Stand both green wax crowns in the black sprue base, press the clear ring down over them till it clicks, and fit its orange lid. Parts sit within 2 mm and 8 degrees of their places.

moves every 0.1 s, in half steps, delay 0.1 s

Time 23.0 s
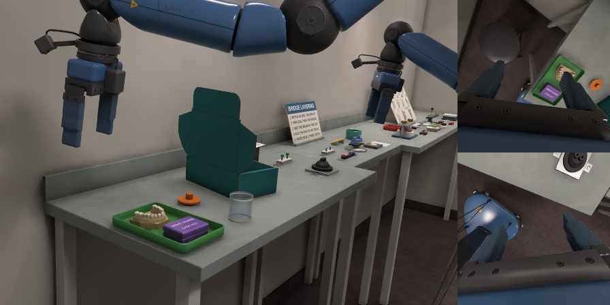C513 R606539563488599506509496600094e663508504 L442539438487599507525496597094e529486427

hold
B502498500
B507492500
B513484500
B519477500
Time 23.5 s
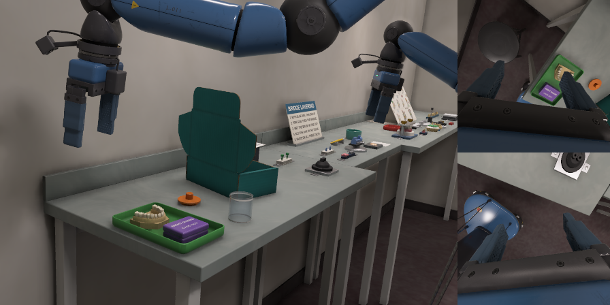C513 R607539566488599506509495599094e664508508 L443540441488599507525496597094e530486431

B524471500
B528466500
B531462500
B532461500
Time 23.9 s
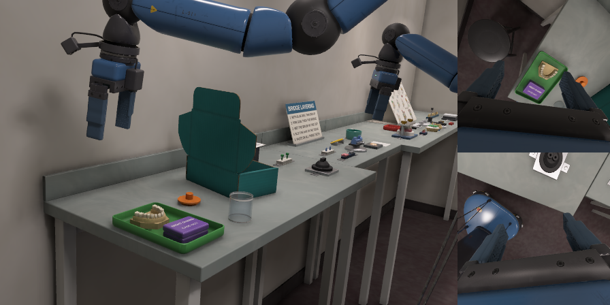C513 R612539586488599506509496600094e669508526 L448539461488599507525496597094e535486450

B531462501
L500500497 B530464501
R500498497 B527467500
B523472500
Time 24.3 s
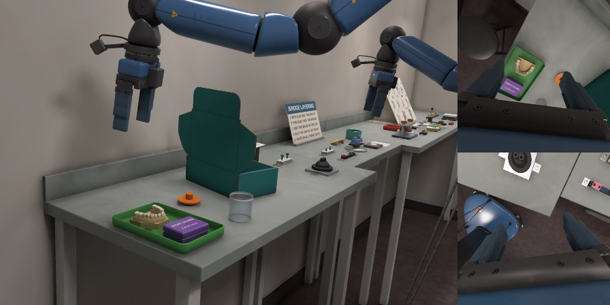C513 R618540606488599505509496600094e675508547 L454539481487599507525497597094e541486470

B518478500
B512485500
B506493500
hold
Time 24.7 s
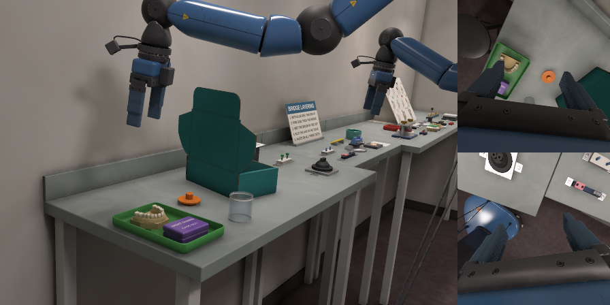C513 R620540616488599505509496600094e677508556 L456539491487599506525497597094e543486479

hold
hold
hold
hold
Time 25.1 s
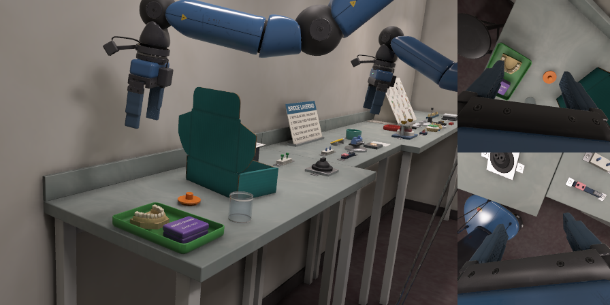C513 R620539614488599506508495600094e677508555 L456540488488599507524496597094e543486478

B500500500
R502504501 L502502501
R500514497e500516500 L500514497e500516500
R498528496e500532500 L500530494e500532500
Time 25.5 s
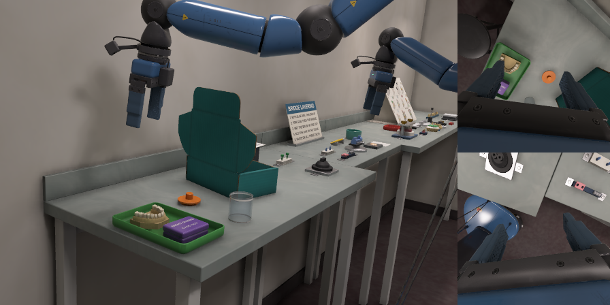C513 R620541615488599505509496600094e677510555 L456541489487599507525497597094e543487479

R500540497e500540500 L500542497e500540500
R499550502e501540498 L499550502e500540500
R500550503e501542498 L500550503e500540500
R502542501e501542498 L500542503e500540500
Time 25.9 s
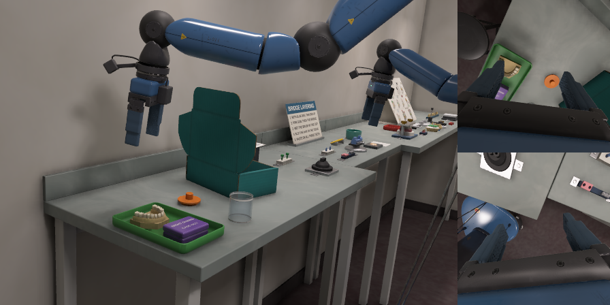C513 R620552615488599505508496600094e677519555 L456552489488599507524496597094e543496478

R503536500e500540500 L500536500e500540500
R501538498e500540500 L501538498e500540500
R498538499e500540500 L501538498e500540500
R500538500e500540500 L500538500e500540500
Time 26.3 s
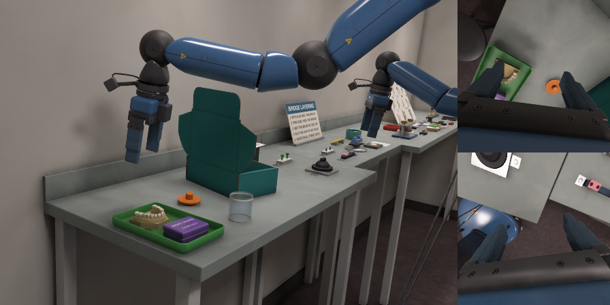C513 R620560614488599505509496600094e678528555 L456561489488599507524496597094e543505478

R500538500e500540500 L500536500e500540500
R500538500e500540500 L500536500e500540500
R500532500e497540503 L500532500e500540500
R500518500e497532503 L500520500e500532500
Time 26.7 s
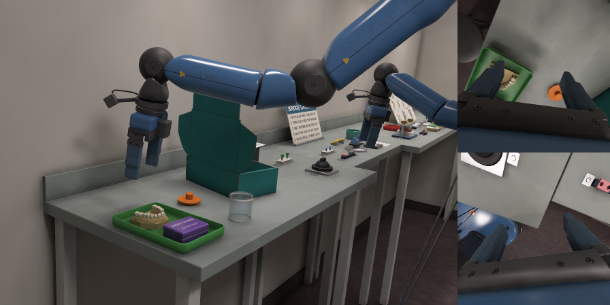C513 R620569615488599505508496600094e677537555 L456569489488599507524497597094e543514478

hold
hold
hold
hold
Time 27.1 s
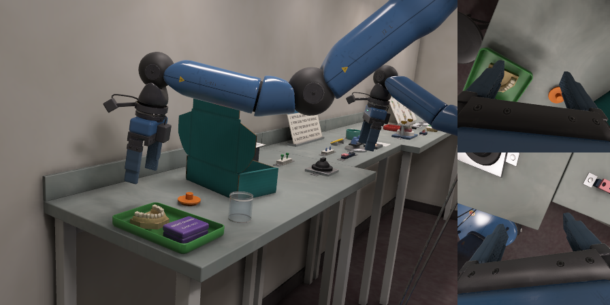C513 R620569615488599506509496600094e677538555 L456569489487599507524496597094e543516478

hold
R479502503499496507460
R455502507498492514460
R431502510498490521460
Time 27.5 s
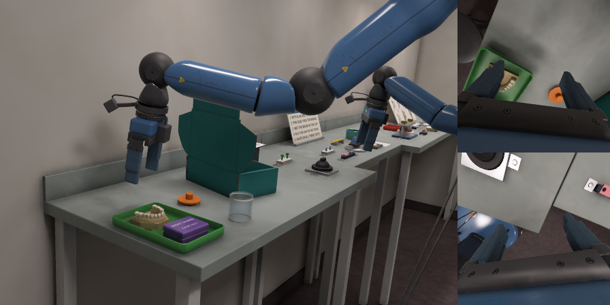C513 R615570615482598504506497600094e676538556 L456569489487599507524496597094e543516478

R413504513496486526500
R405504514495486530460
R402502514496486533471
R400502513497486534500
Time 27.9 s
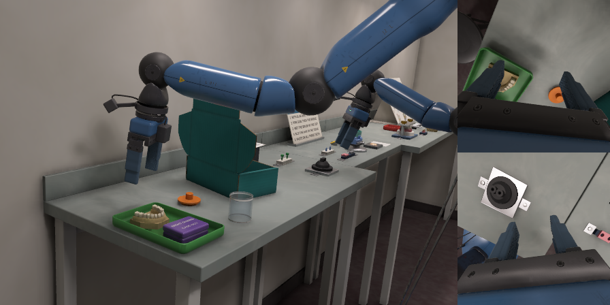C513 R595571618462592498496500600054e670535562 L456570489487599507524497597094e543516478

R400502513496488533500
R402504514496490533500
R401504515498490533500
R402504514497490531500
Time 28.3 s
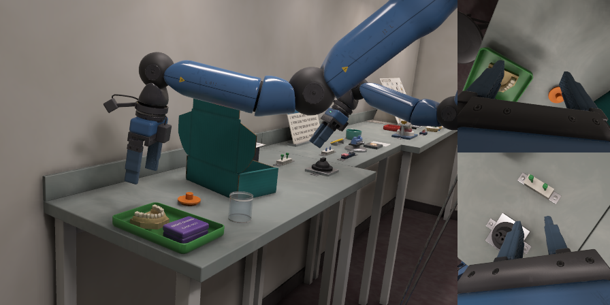C513 R573572621441580491487501599037e663530569 L456569489487599507524497597094e543516478

R407506513497490531500
R428508510498492524500
R455508507499496517500
R479504503
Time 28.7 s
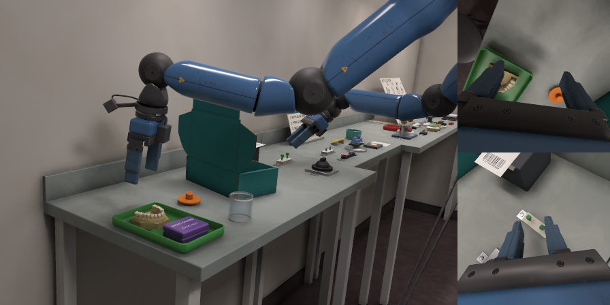C513 R556573623428568486481500598037e655523576 L456570489488599507524497597094e543516479

R494500500500500503500
R500498500 L501498498
hold
R502502501
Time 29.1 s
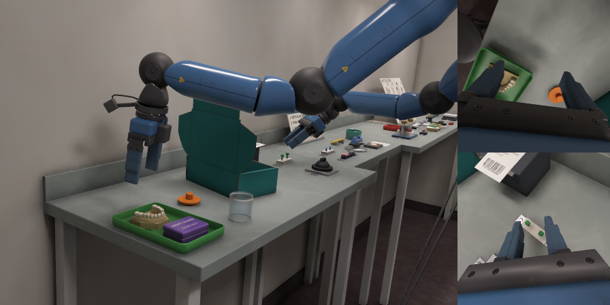C513 R556574624427567486481500598037e654522576 L456569489487599507524496597094e543516478

R499516507
R500528513500500500479
R501532511
R502532504
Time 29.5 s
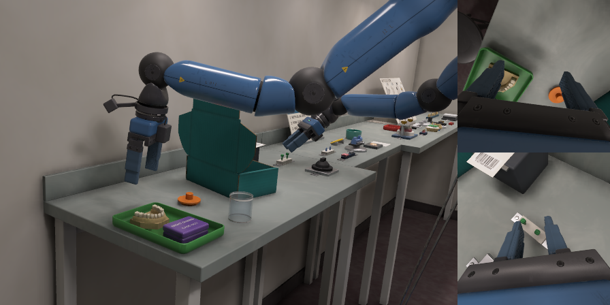C513 R556579626427567485481500598037e653520579 L456569489488599507524497597094e543516478

R502518501
hold
hold
hold
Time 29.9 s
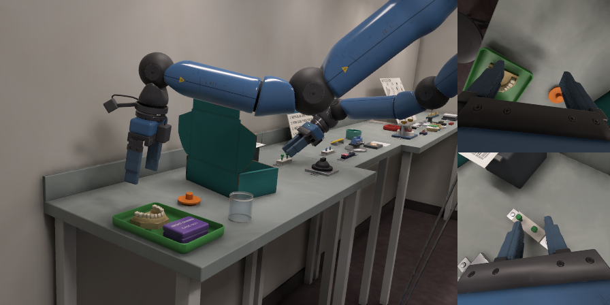C513 R556581626427567486481500598025e652519579 L456569489488599507524496597094e543516478

hold
hold
R500500500500500500494
hold
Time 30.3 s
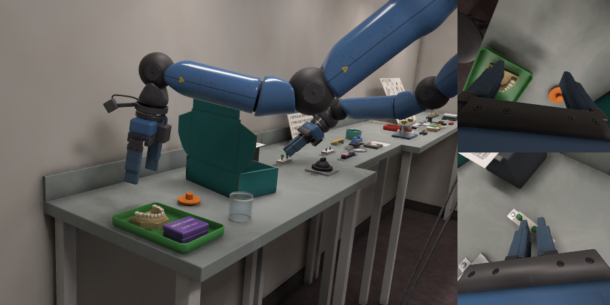C513 R556581626427567486481500598010e652519579 L456569489488599507524497597094e543516478

R500496500
R500484500
R500470500
R503464497
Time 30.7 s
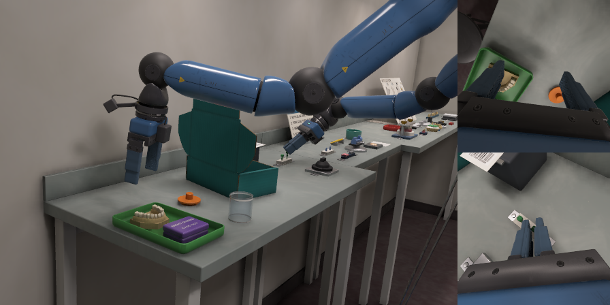C513 R556578626427567486481500598010e653520579 L456570489488599507524497597094e543516478

R508462491
R523466473
R541472451
R557480433
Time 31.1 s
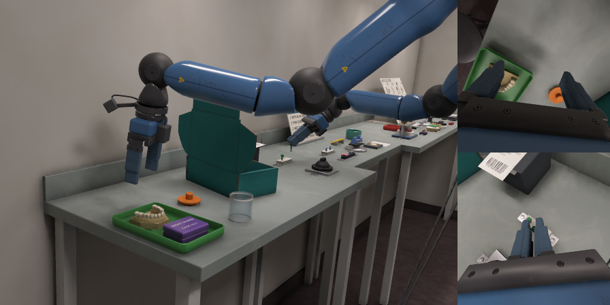C513 R561571620428567486481500598010e660527571 L456570489488599507524497597094e543516478

R567484423
R569488422
R563492425
R550500440499498502500
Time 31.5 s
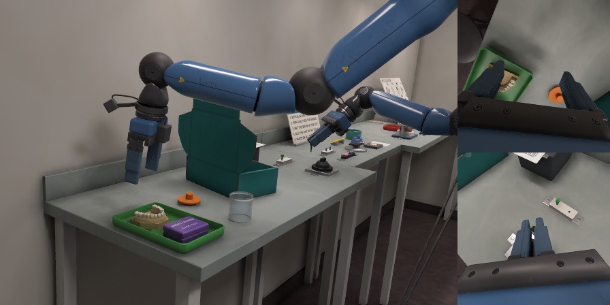C513 R575568603427567486481500598010e674538556 L456569489488599507524496597094e543516478

R535504459
R517504480
R505502494
hold
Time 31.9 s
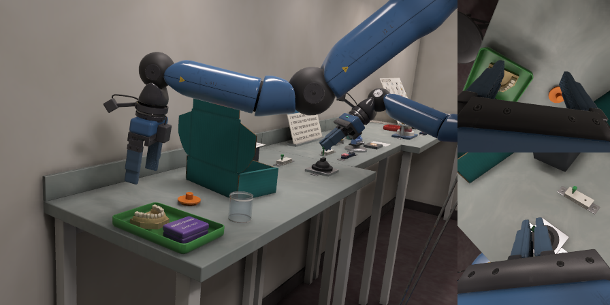C513 R580568598427567485480500598010e679540551 L456569489487599507524496597094e543516478

hold
R500502506
R501506508
R502506510
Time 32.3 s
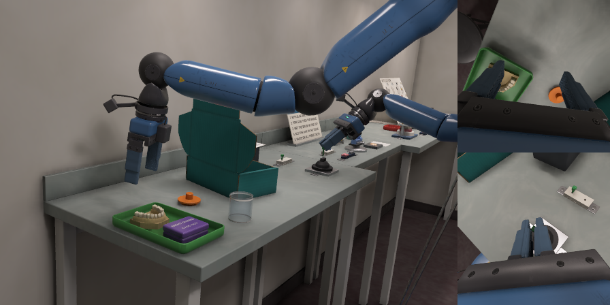C513 R580569599427567485480500598010e679540551 L456569489487599507524496597094e543516478

R502506510
R500510506
R502516501
R500516500
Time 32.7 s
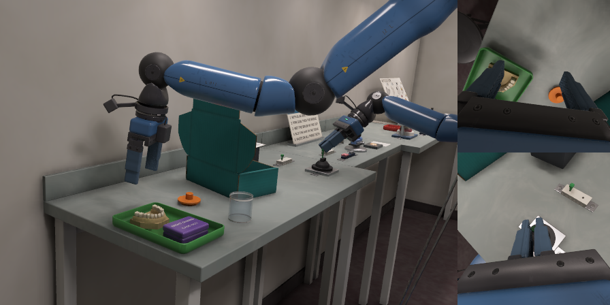C513 R580571600427567485480500598010e679539552 L456570489488599507524497597094e543516478

R501514498
R501508498
hold
hold
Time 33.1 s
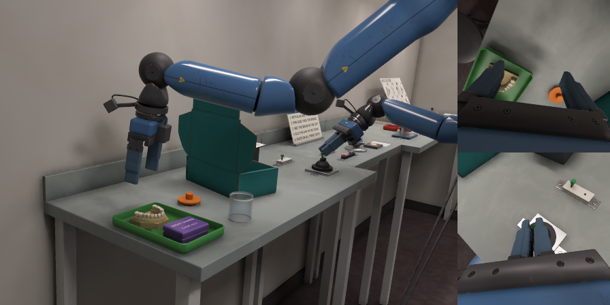C513 R581573600427567485480500598010e679539552 L456569489487599507525497597094e543516478

hold
R498500499500500500509
hold
hold
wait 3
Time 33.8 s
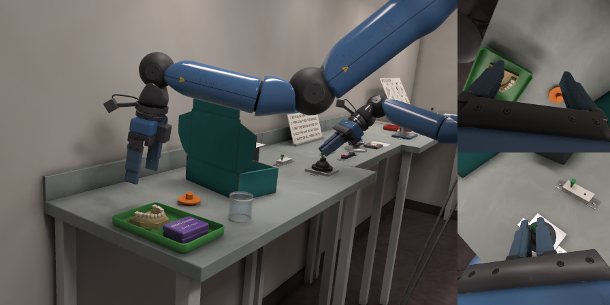C513 R580574600427567485480500598019e679540552 L456569489487599507524497597094e543516478

R502490501
R502472501
R496464505500500500517
R488468508
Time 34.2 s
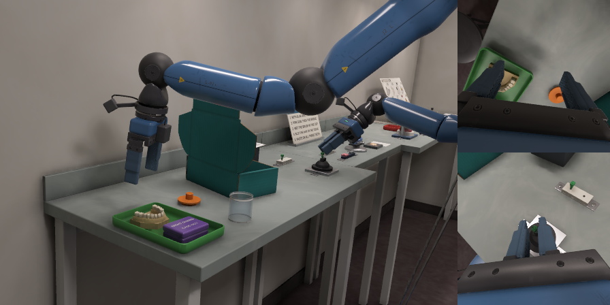C513 R580570600427567485480500598026e678539552 L456569489487599507524497597094e543516478

R470482517
R447496531
R430508543
R423516548
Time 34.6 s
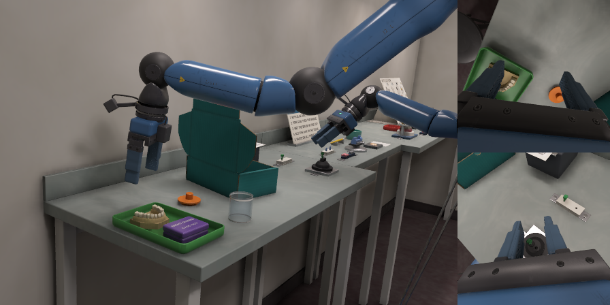C513 R572567605427567485480500598036e669535560 L456569489487599507524496597094e543516478

R423520548
R426524547
R439524538
R460522526
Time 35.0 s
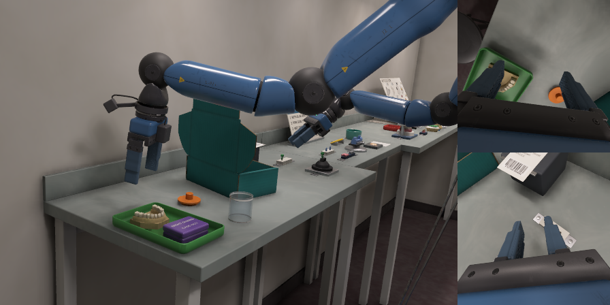C513 R555572616427567485480501598036e655525572 L456570489487599507524497597094e543516478

R477516515
R492506506
hold
hold
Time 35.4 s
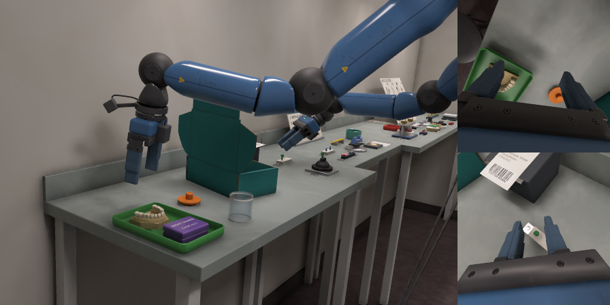C513 R550575619427567485480500598036e652521575 L456570489488599507524497597094e543516478

hold
R500514500500500500480
R500528500
R501530498
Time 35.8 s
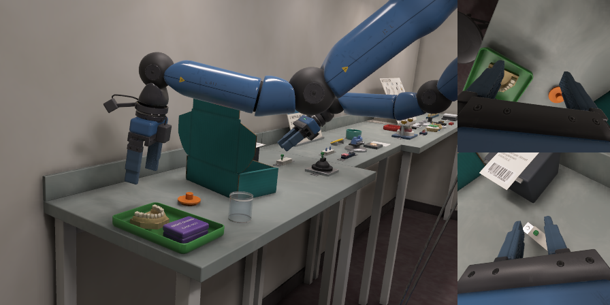C513 R550577619427567485480500598035e651521575 L456569489487599507524496597094e543516478

R501526498
R500514500
R500502500
hold
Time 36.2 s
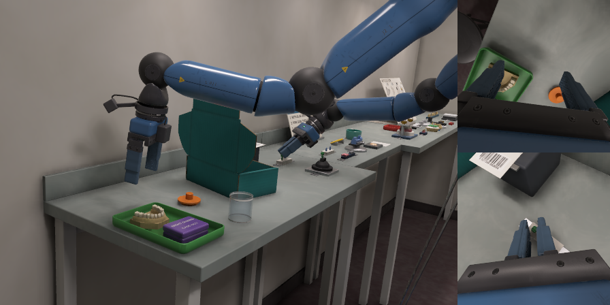C513 R550581619427567485480500598016e650520576 L456569489488599507524497597094e543516478

hold
R500498500500502500494
hold
hold
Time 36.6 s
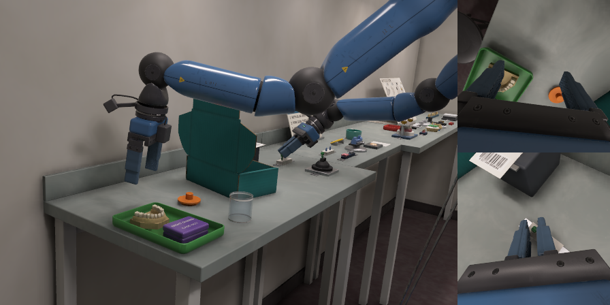C513 R550581618427567486481500598016e650520575 L456570489488599507524496597094e543516478

hold
hold
hold
R500498500
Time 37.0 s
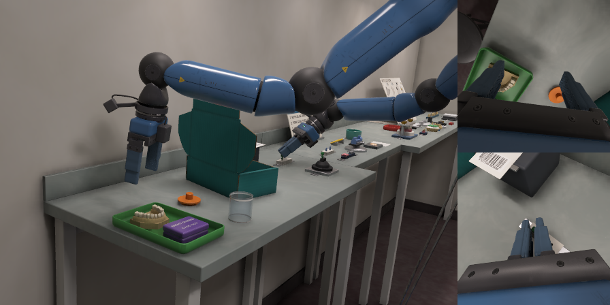C513 R550581618427567486481500598010e650520575 L456569489488599507524496597094e543516478

R500486500
R500470500
R503464500
R510464495
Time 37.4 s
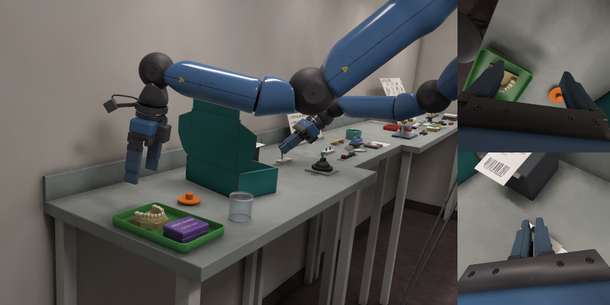C513 R550576618427567486481500598010e652522574 L456570489488599507524496597094e543516478

R531466485
R555472473
R574478463500498500500
R587482459
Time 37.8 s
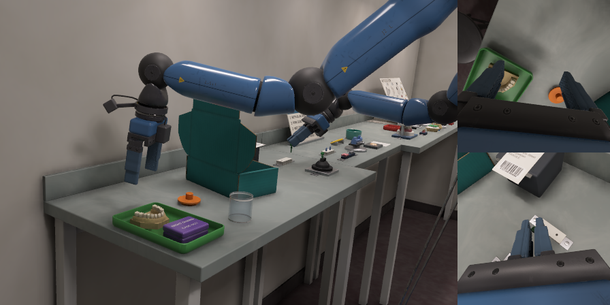C513 R561570613427567486481500598010e662530566 L456570489488599507524496597094e543516478

R593488455
R587494456
R567500467
R545504478
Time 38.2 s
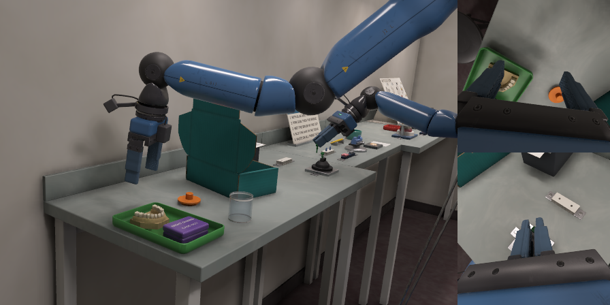C513 R580568604427567486481500598010e676538555 L456569489487599507525496597094e543516478

R522504490
R505502497
hold
hold
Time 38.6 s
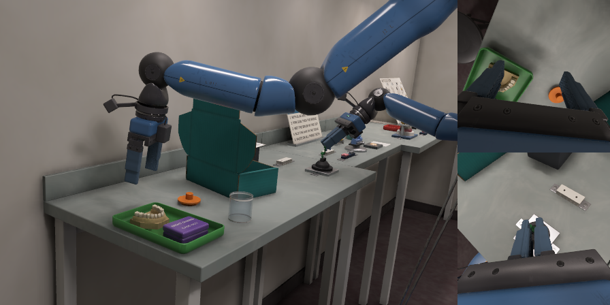C513 R582568603427567485480500598010e679539553 L456570489488599507524496597094e543516478

R501506498
R501512498
R500516500
R500516500
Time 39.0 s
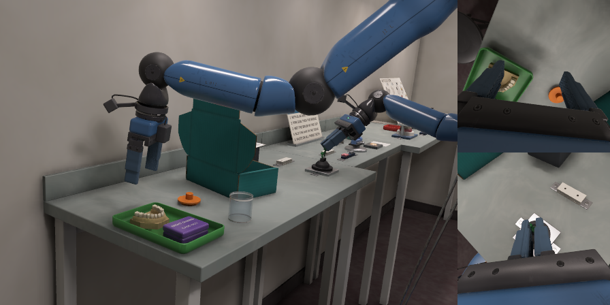C513 R582571603427567485480500598010e679539553 L456569489487599507524496597094e543516478

R500516500
R500514500
R500508500
hold
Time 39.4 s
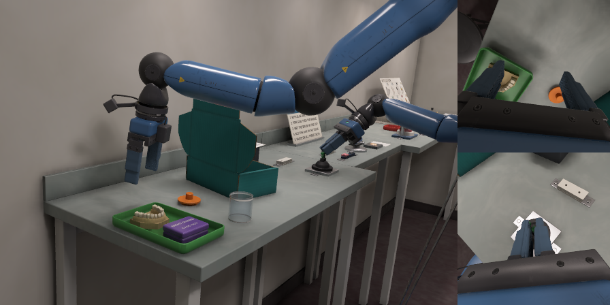C513 R582573603427567485480500598010e679539553 L456569489487599507524496597094e543516478

R501502498
hold
R501502498500500500509
hold
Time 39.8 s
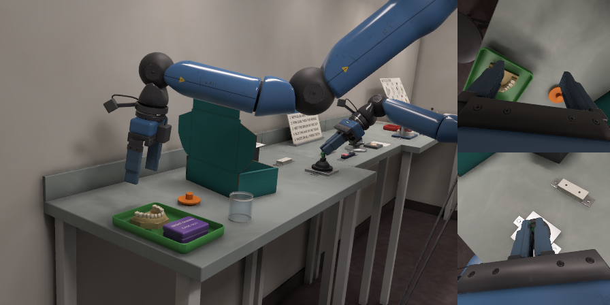C513 R582573603427567485480500598010e679539553 L456570489488599507524496597094e543516478

hold
hold
R500496500 L503500500502500501484
R500482500 L521500497503506505500
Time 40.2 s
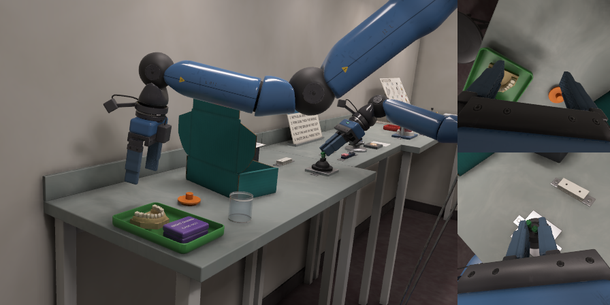C513 R582573603427567485480500598019e679539552 L456570489487599507525496597094e543516478

R500466503500502500500 L541498495507514511500
R504454511500508500500 L560498494509518518500
R505448522500514497500 L575498492510522522500
R509448539500524497500 L583498492512524520500
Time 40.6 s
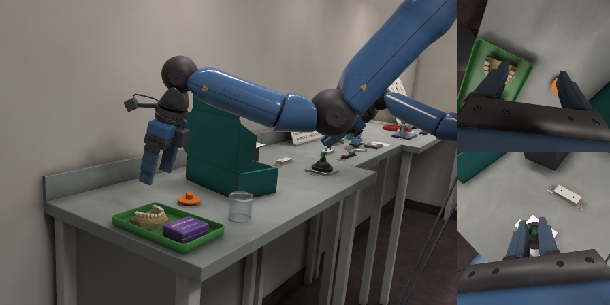C513 R583564605427567490486500599019e679539553 L468569488476596515538494592078e560530475

R511450552500530497500 L580498492512526520500
R512454560500532497500 L579498493513526522500
R512456563500532497500 L580498492513524522500
R515458563501532496500 L580500492513524522500
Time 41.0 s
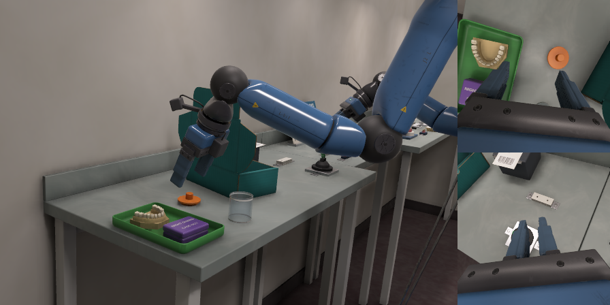C513 R585554618428569507510501599019e677538556 L486568486465589530556494583078e583539472

R514462561501530496500 L582500493513524522500
R513474550500524497500 L582500493512524523500
R509486536501518498500 L579502493510524522500
R504494519500510500500 L564506496510520516500
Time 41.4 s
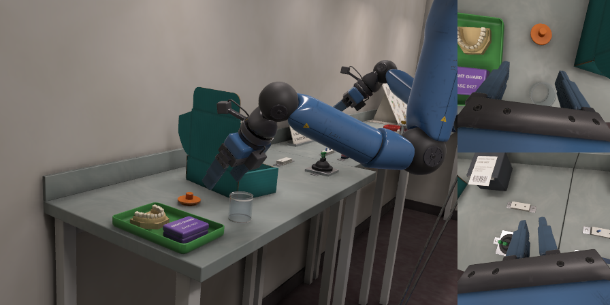C513 R588548629432571520529500596019e675537560 L504569484457579545571498571078e605542473

L544508498508514512500
L521506497505506507500
hold
L500500500
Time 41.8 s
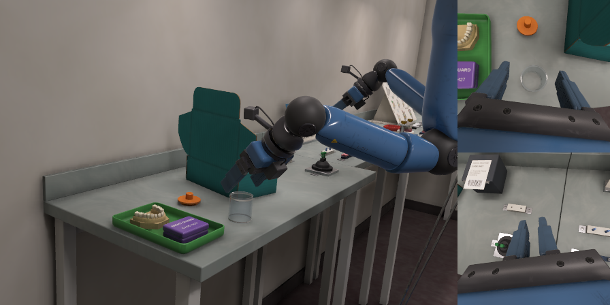C513 R588548630432571521530500595019e675537560 L510570484456574550575500566078e612542475

hold
L502502501
L503512503
L503524505
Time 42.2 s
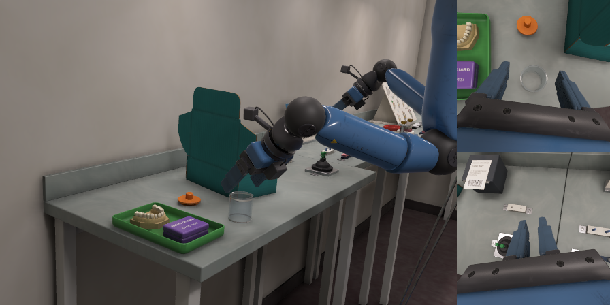C513 R588548630432571521530500595019e675537560 L511571484456574550575500566078e612542475

L503530505
L503530503500502500460
L500528500500500500460
L500524500500500500460
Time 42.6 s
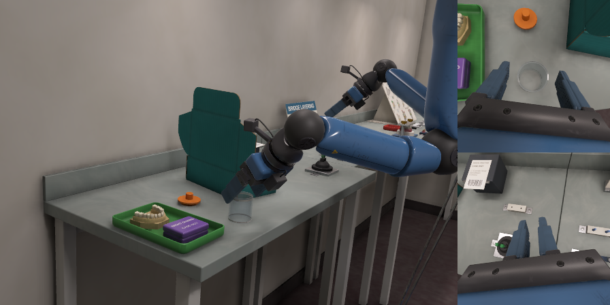C513 R588548630432571521530500595019e675537560 L511577485456574550575500566078e614542475

L500514500
hold
hold
hold
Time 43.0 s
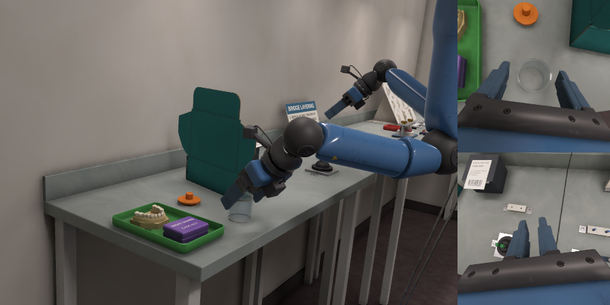C513 R588548630432571521530500595019e675537560 L511579485456574551575500566078e614542475

hold
L501500498500500500460
L501500498500500500460
L502500501500500500490
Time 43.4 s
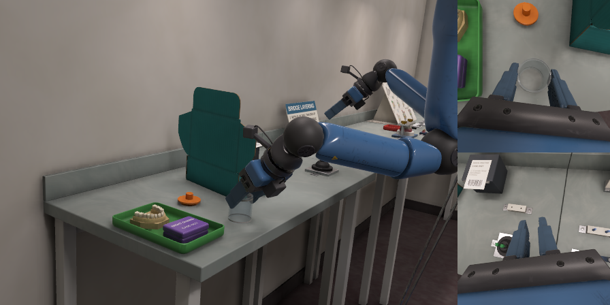C513 R588548630432571521530500595019e675537560 L511579485456574551575500566050e614542475

L502500501500500500490
L500500500500500500490
hold
L500496500
L500478500500502500500
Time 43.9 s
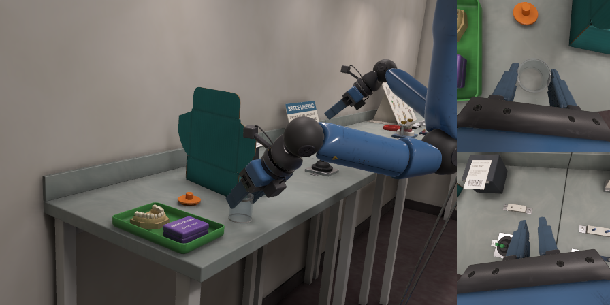C513 R588548630432571521530500595019e675537560 L511579485456574551575500566050e614542475

L503456503500506500500
L519434511500518500500
L536420525500528500500
L550422543500534500500
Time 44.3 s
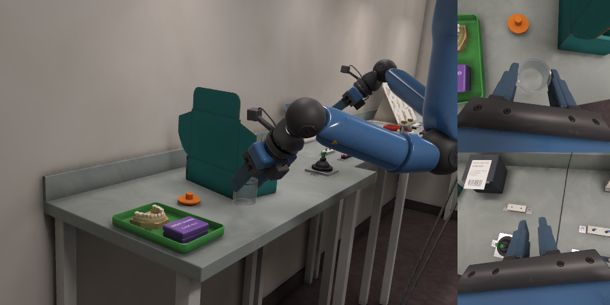C513 R588548630432571521530500595019e675537560 L515566488462574555583500556050e612542475

L562432560500536500500
L566448577501538498500
L564462586501538498500
L562474591503536500500
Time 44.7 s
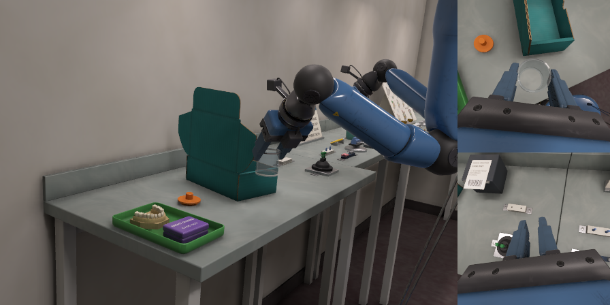C513 R588548630432571521530500595019e675537560 L529554503479575563595500531050e614542474

L562484594503534500500
L559490597501532498500
L556494598500530500500
L554498601502530501500
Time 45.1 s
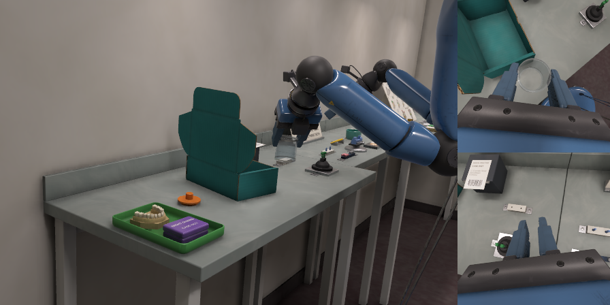C513 R588548630432571521530500595019e675537560 L542551524495575566600500508050e615542471

L551502601503528500500
L549504599501524498500
L549506599501520498500
L547508600501516498500
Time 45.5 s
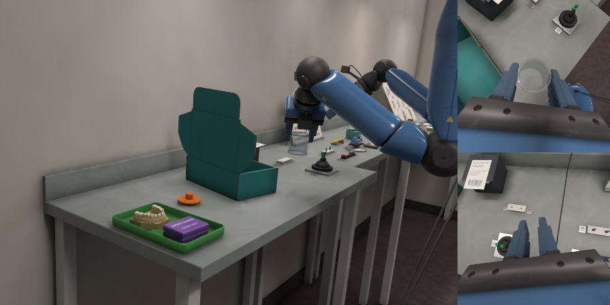C513 R588548630432571521530500595019e675537560 L553552546507575566599500489050e611542471

L547510600501514498500
L547508600502512501500
L547508600502508501500
L547508600
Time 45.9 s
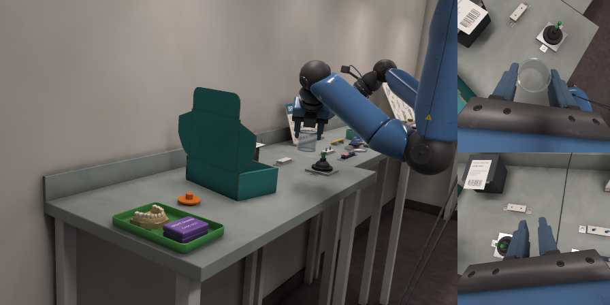C513 R588548630432571521530500595019e675537560 L563554568513575565598500481050e604542476

L549508599
L549506599501496498500
L552504596501494498500
L554504591500492500500
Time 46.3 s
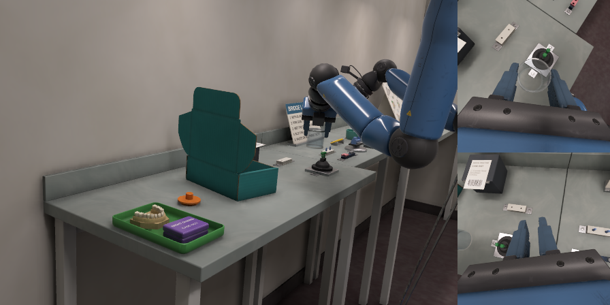C513 R588548630432571521530500595019e675537560 L574556590512575566598500483050e601541485

L553504579500492500500
L541512553503494500500
L526520528503494500500
L512514510
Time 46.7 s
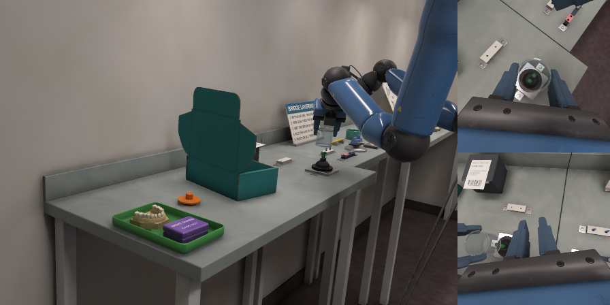C513 R588548630432571521530500595019e675537560 L582559602508574567599500488050e601540491

L503504503
hold
hold
L500518503
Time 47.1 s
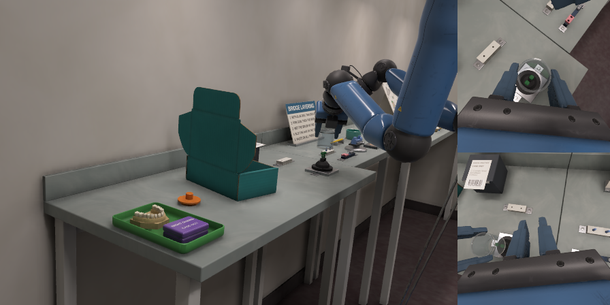C513 R588548630432571521530500595019e675537560 L583559603508574567599500488050e601540491

L499536502
L500546500
L498546499
L498540499
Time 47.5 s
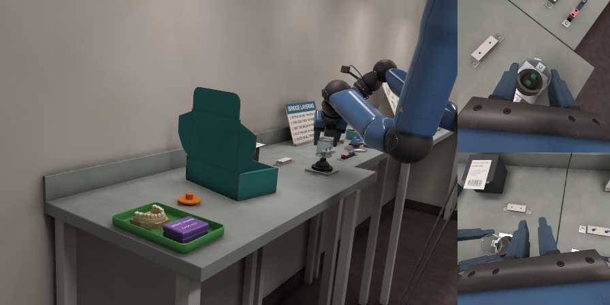C513 R588548630432571521530500595019e675537560 L583569603508574567599500488050e602541489

L500530500
L500524500
L501522498
L501522498
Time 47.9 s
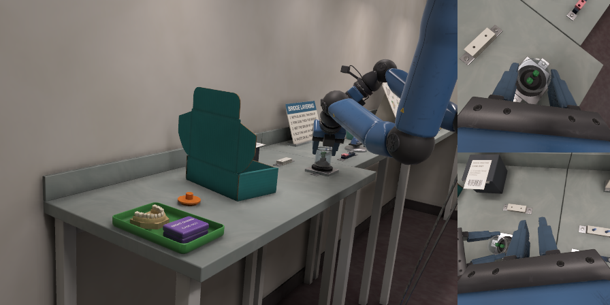C513 R588548630432571521530500595019e675537560 L582574603508574567599500488050e602541488

L501526498
L500536500
L500544500
L500546500493500499500
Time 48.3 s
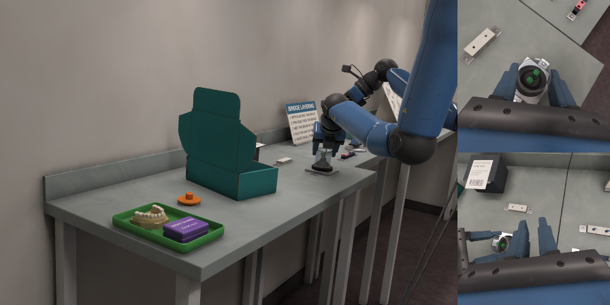C513 R589547629432570521530500595019e675536560 L583574603508572569599501488050e602541488

hold
hold
L500528500
L500514500
L500506500
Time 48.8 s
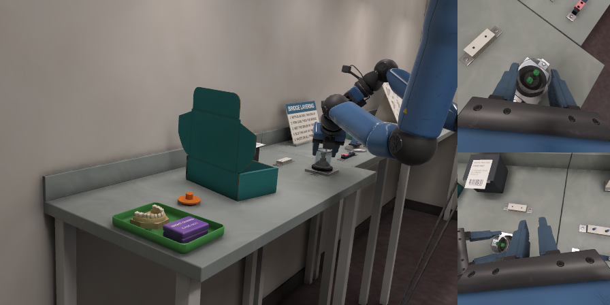C513 R588548630432571521530500595019e675537560 L583575603508572569599501488050e602541488

L500498500
hold
hold
L500496500497498500520
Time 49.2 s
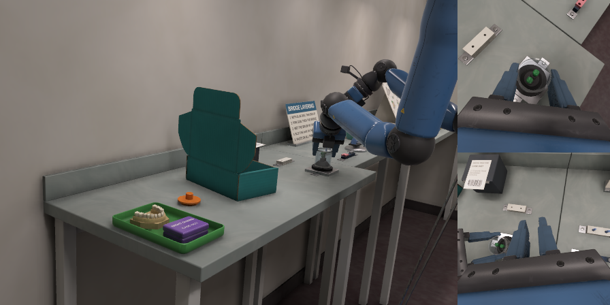C513 R588548630432571521530500595019e675537560 L583575603508574567599500488050e602541488

hold
hold
L500496500500500500500
hold
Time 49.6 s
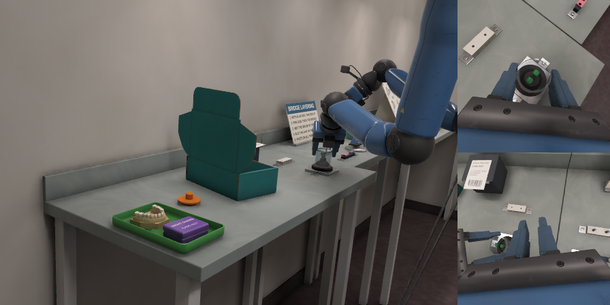C513 R588548630432571521530500595019e675537560 L583574603508574567599500488067e602541488

hold
L501500498
L500482500
L498464499
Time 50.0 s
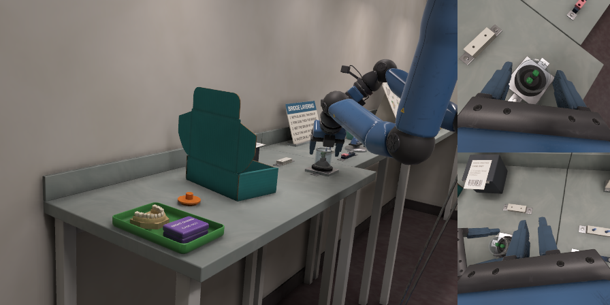C513 R588548630432571521530500595019e675537560 L583572603508574567599500488070e602541489

L498454496
L493454489500504500476
L479462466500510500500
L463472442500514500500
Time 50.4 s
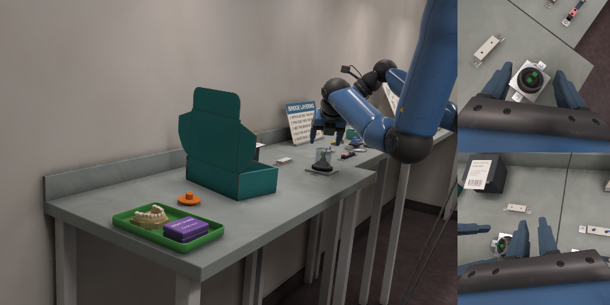C513 R588548630432571521530500595019e675537560 L580563599510574566599500485070e601541488

L452478423500514500500
L450482413498514499500
L451486409498512499500
L454488409500510500500
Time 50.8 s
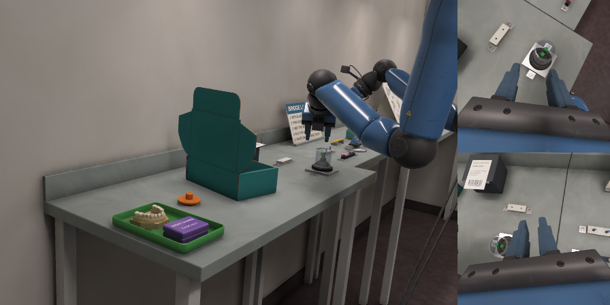C513 R588548630432571521530500595019e675537560 L569558581517574565597500474046e602542481

L455490407
L455490407
L457492406499496502500
L458492404499492502500
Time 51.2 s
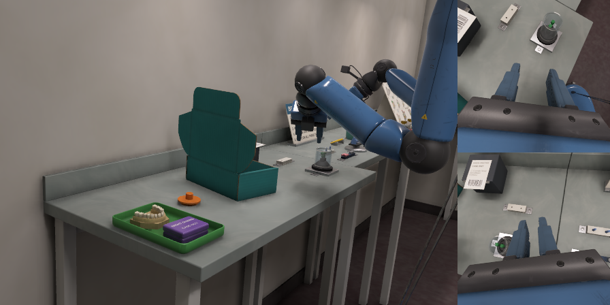C513 R588548630432571521530500595019e675537560 L560556560518574565596500473046e606542474

L456492403498488499500
L456492403498482499500
L458494404500478500500
L457494406499476502500
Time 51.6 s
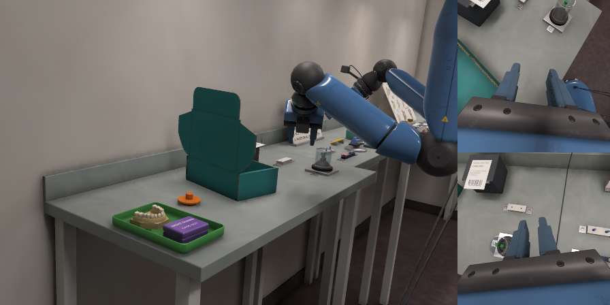C513 R588548630432571521530500595019e675537560 L550554539510574567599500485046e612542471

L455496404497472500500
L455496402498468499500
L454498403500468500500
L451500403499468502500
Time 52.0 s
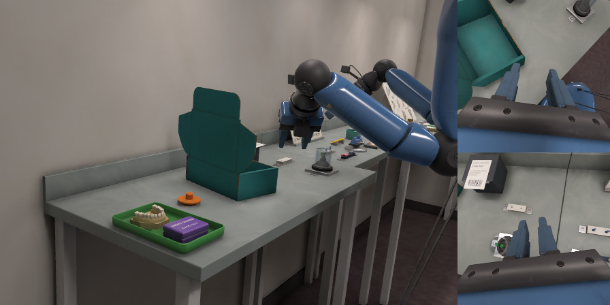C513 R588548630432571521530500595019e675537560 L540553517495574567600500508046e616542472

L447502405497466500500
L440506407498466499500
L431512415500468500500
L421520426500468500500
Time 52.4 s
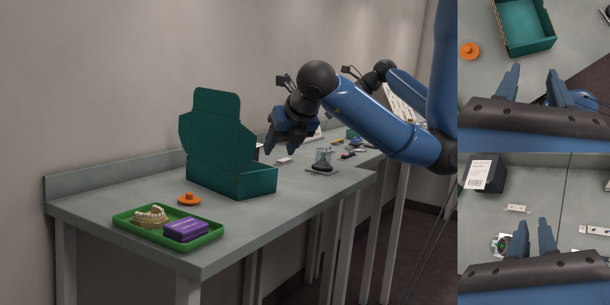C513 R588548630432571521530500595019e675537560 L528554497479574564595500532046e612542474

L411530451498470499500
L403538475497472500500
L402542501499474502500
L404544521500476500500
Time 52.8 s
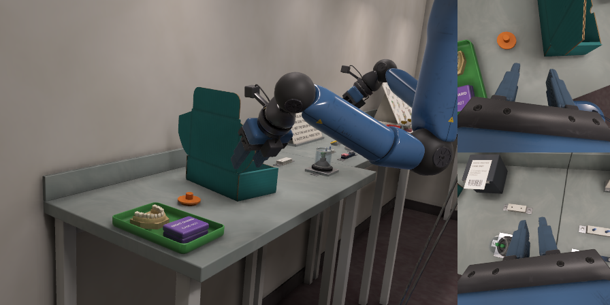C513 R588548630432571521530500595019e675537560 L507561491467574558586500550046e602542472

L409546536500480500500
L413546544499482502500
L417546548499484502500
L425542549499486502500
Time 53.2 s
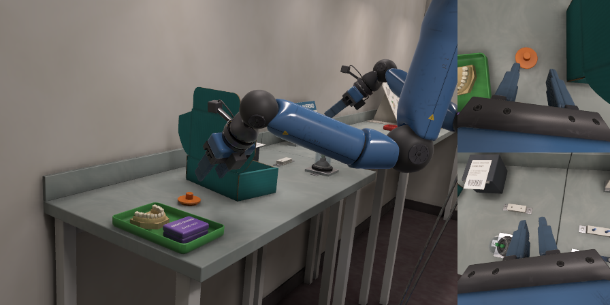C513 R588548630432571521530500595019e675537560 L488572500459574553579500561046e591541472

L444536542500488500500
L464526527500492500500
L483514514
hold
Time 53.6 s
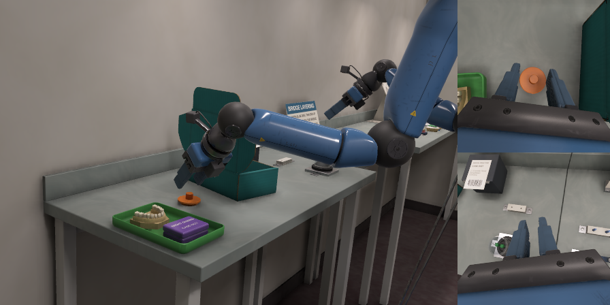C513 R588548630432571521530500595019e675537560 L479577507457575551576500565046e585540474

L500500500
hold
L499502502
L500514506
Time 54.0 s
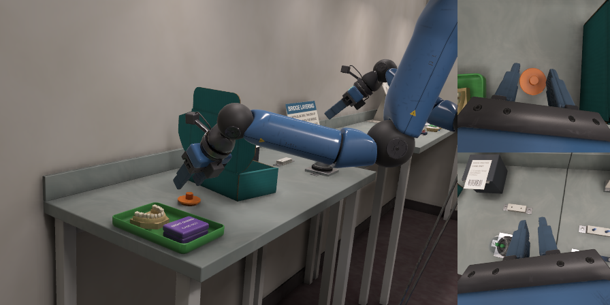C513 R588548630432571521530500595019e675537560 L479578507456574551576500566046e585540474

L504526508500498500460
L506530505500498500460
L504528501500500500460
L500516500
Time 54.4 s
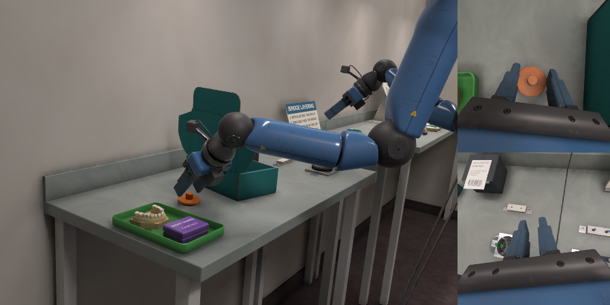C513 R588548630432571521530500595019e675537560 L480584508456574550575500566033e586540474

L498504499500500500467
hold
hold
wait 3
L503484500
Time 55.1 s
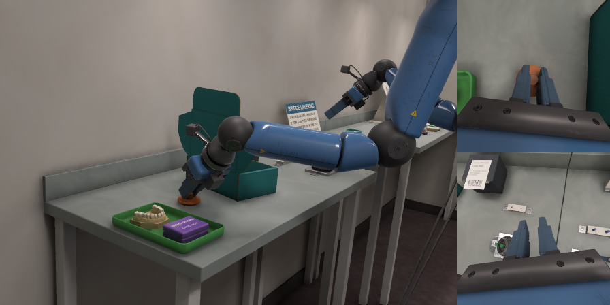C513 R588548630432571521530500595019e675537560 L480584508456574550575500566016e586540474

L508468496500504500500
L528466482500512500500
L551472467500518500500
L573474457500524500500
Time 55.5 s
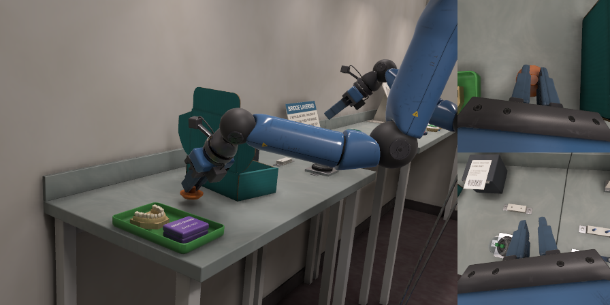C513 R588548630432571521530500595019e675537560 L484579505459575553579500561016e589541473

L591474454500530500500
L600472459500532500500
L604470470500532500500
L604468491501532498500
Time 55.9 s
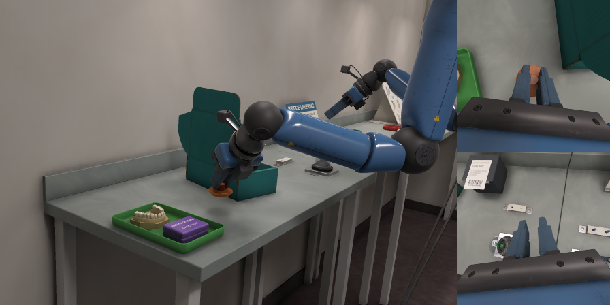C513 R588548630432571521530500595019e675537560 L505572496471574560590501543016e601542472

L603466514501532498500
L596466542500530500500
L583468565500528500500
L571474584501528498500
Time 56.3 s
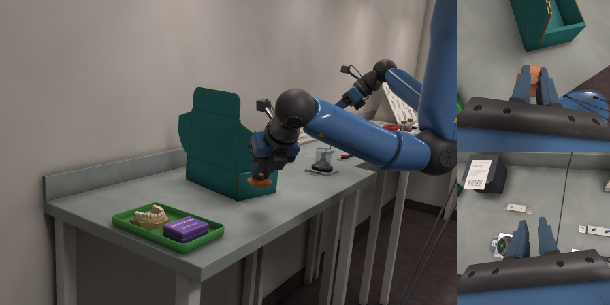C513 R588548630432571521530500595019e675537560 L526565501485575565598501522016e613542474

L559478594501526498500
L549482599501524498500
L542484601501522498500
L538486603501520498500
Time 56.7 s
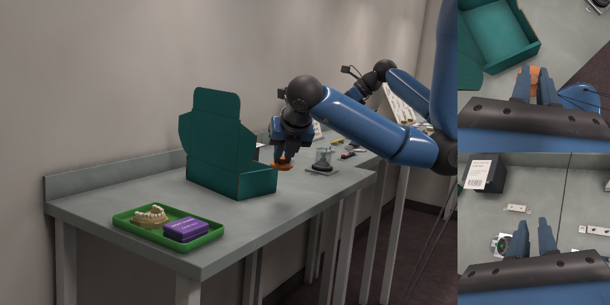C513 R588548630432571521530500595019e675537560 L539561522498575566600500503016e615542472

L540488605503518500500
L540490605502516501500
L537492605500514500500
L539494606501512498500
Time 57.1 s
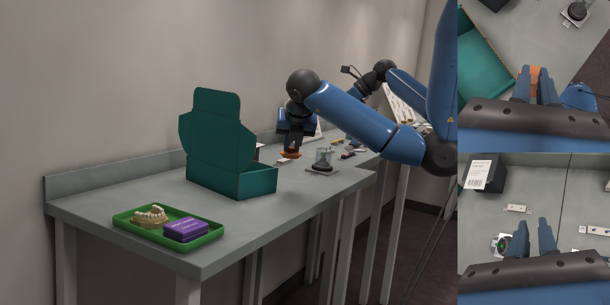C513 R588548630432571521530500595019e675537560 L547558544507575566599500490016e609542472

L540496605503508500500
L544498603503506500500
L547498603
L548500601
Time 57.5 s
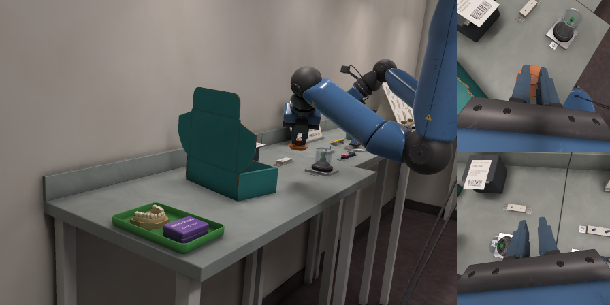C513 R588548630432571521530500595019e675537560 L556558567511574566599500484016e603542477

L552502599500500500500
L556504598500498500500
L560506593
L565508587503496500500
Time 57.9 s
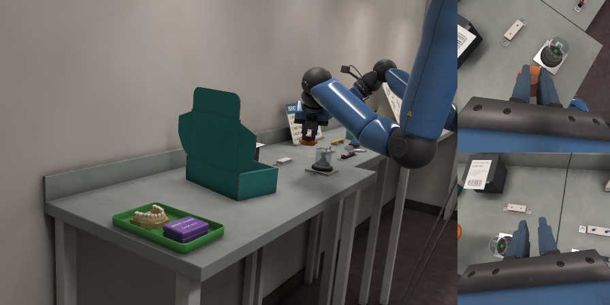C513 R588548630432571521530500595019e675537560 L568559588510575566599500485016e600541486

L567510578501494498500
L557510559500496500500
L541508538502498501500
L523506519
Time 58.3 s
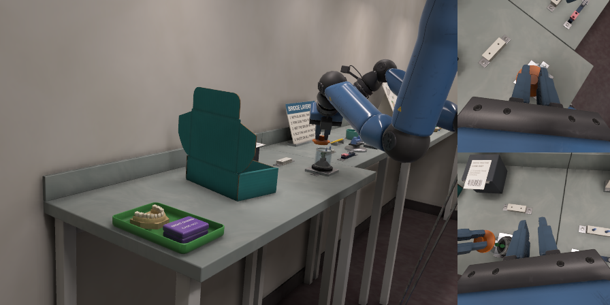C513 R588548630432571521530500595019e675537560 L581561603508575566599500487016e601540492

hold
hold
hold
L500508500
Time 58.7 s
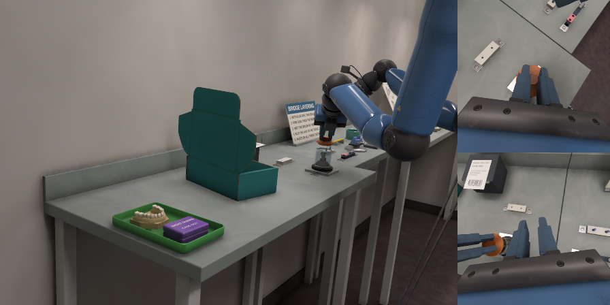C513 R588548630432571521530500595019e675537560 L583562604508574567599500488016e601540492

L500518500
L501522498
L501520498500498500500
L500518500
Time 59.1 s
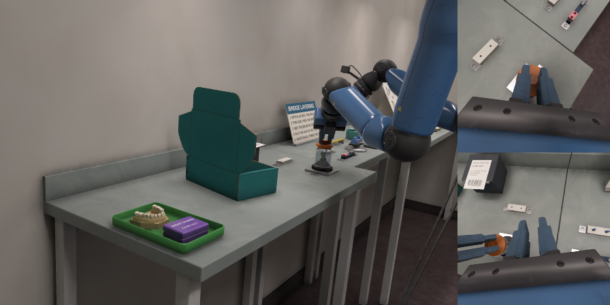C513 R588548630432571521530500595019e675537560 L583566604508574567599500488016e601540491

L500516500
L498510499
hold
hold
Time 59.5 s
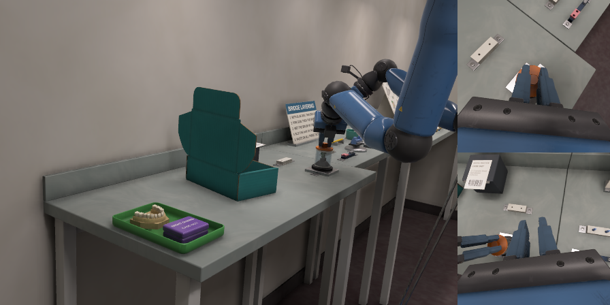C513 R588547630432571521530500595019e675537560 L583567605507574567599500489016e601540491

hold
L501506498
L501502498498500499520
hold
hold
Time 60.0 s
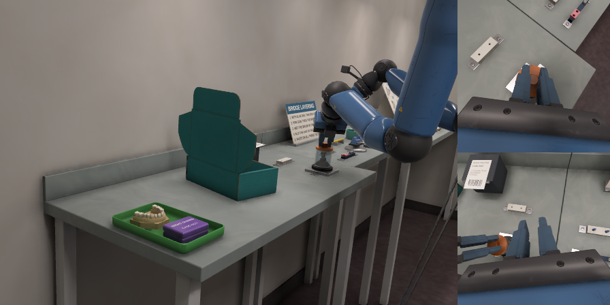C513 R588548630432571521530500595019e675537560 L583567605508574567599500489018e601541491

L500500500
L498496499
L498480499
L500462497
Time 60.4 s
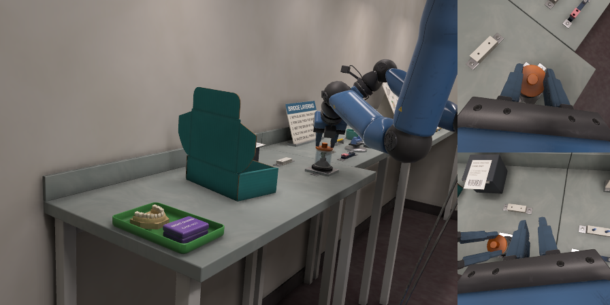C513 R588548630432571521530500595019e675537560 L583566604508574567599500489036e601540491

L497454482
L495452462
L495448441
L493444431
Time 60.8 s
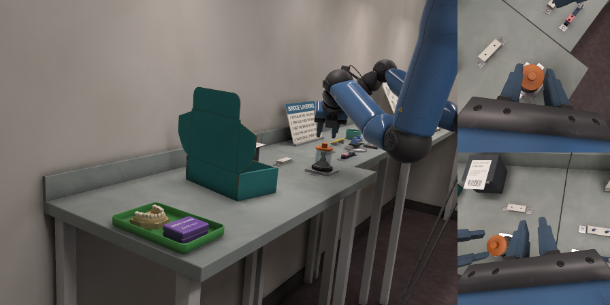C513 R588548630432571521530500595019e675537560 L582556598508574567599500489036e602541487

L494454442
L497468461
L498484480
L498496496
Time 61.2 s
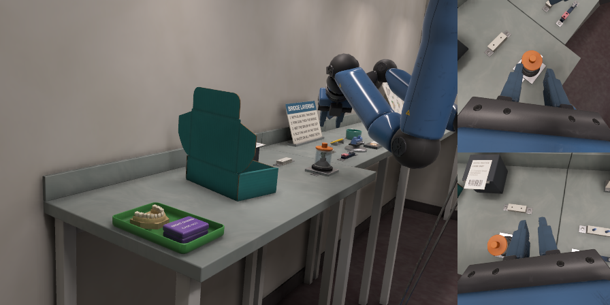C513 R588548630432571521530500595019e675537560 L581547587508574567599500489036e603542483

hold
hold
hold
hold
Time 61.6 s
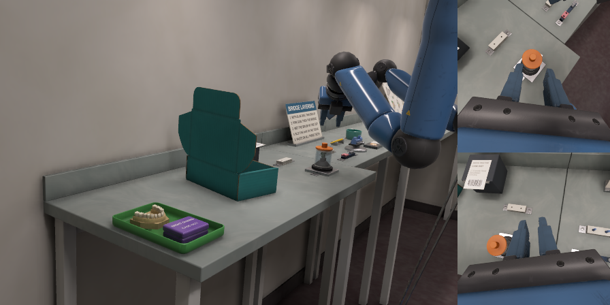C513 R588548630432571521530500595019e675537560 L581547587508574567599500489036e603542483

hold
hold
hold
hold
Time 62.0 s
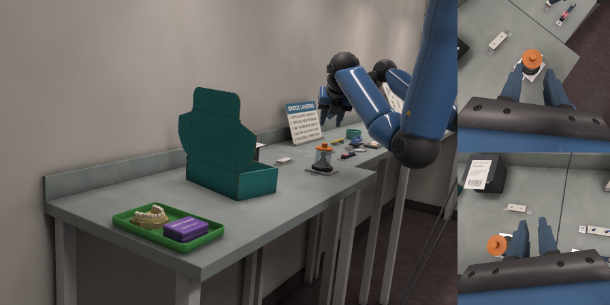C513 R588548630432571521530500595019e675537560 L581547587508574567599500489036e603542483

hold
hold
hold
hold
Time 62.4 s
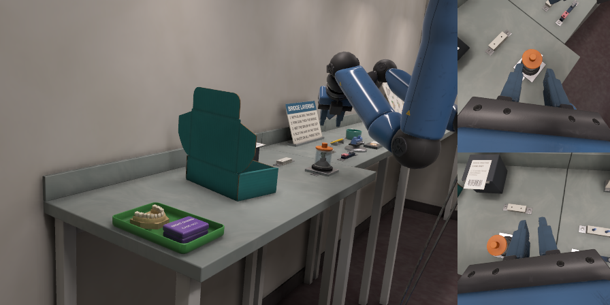C513 R588548630432571521530500595019e675537560 L581547587508574567599500489036e603542483

done
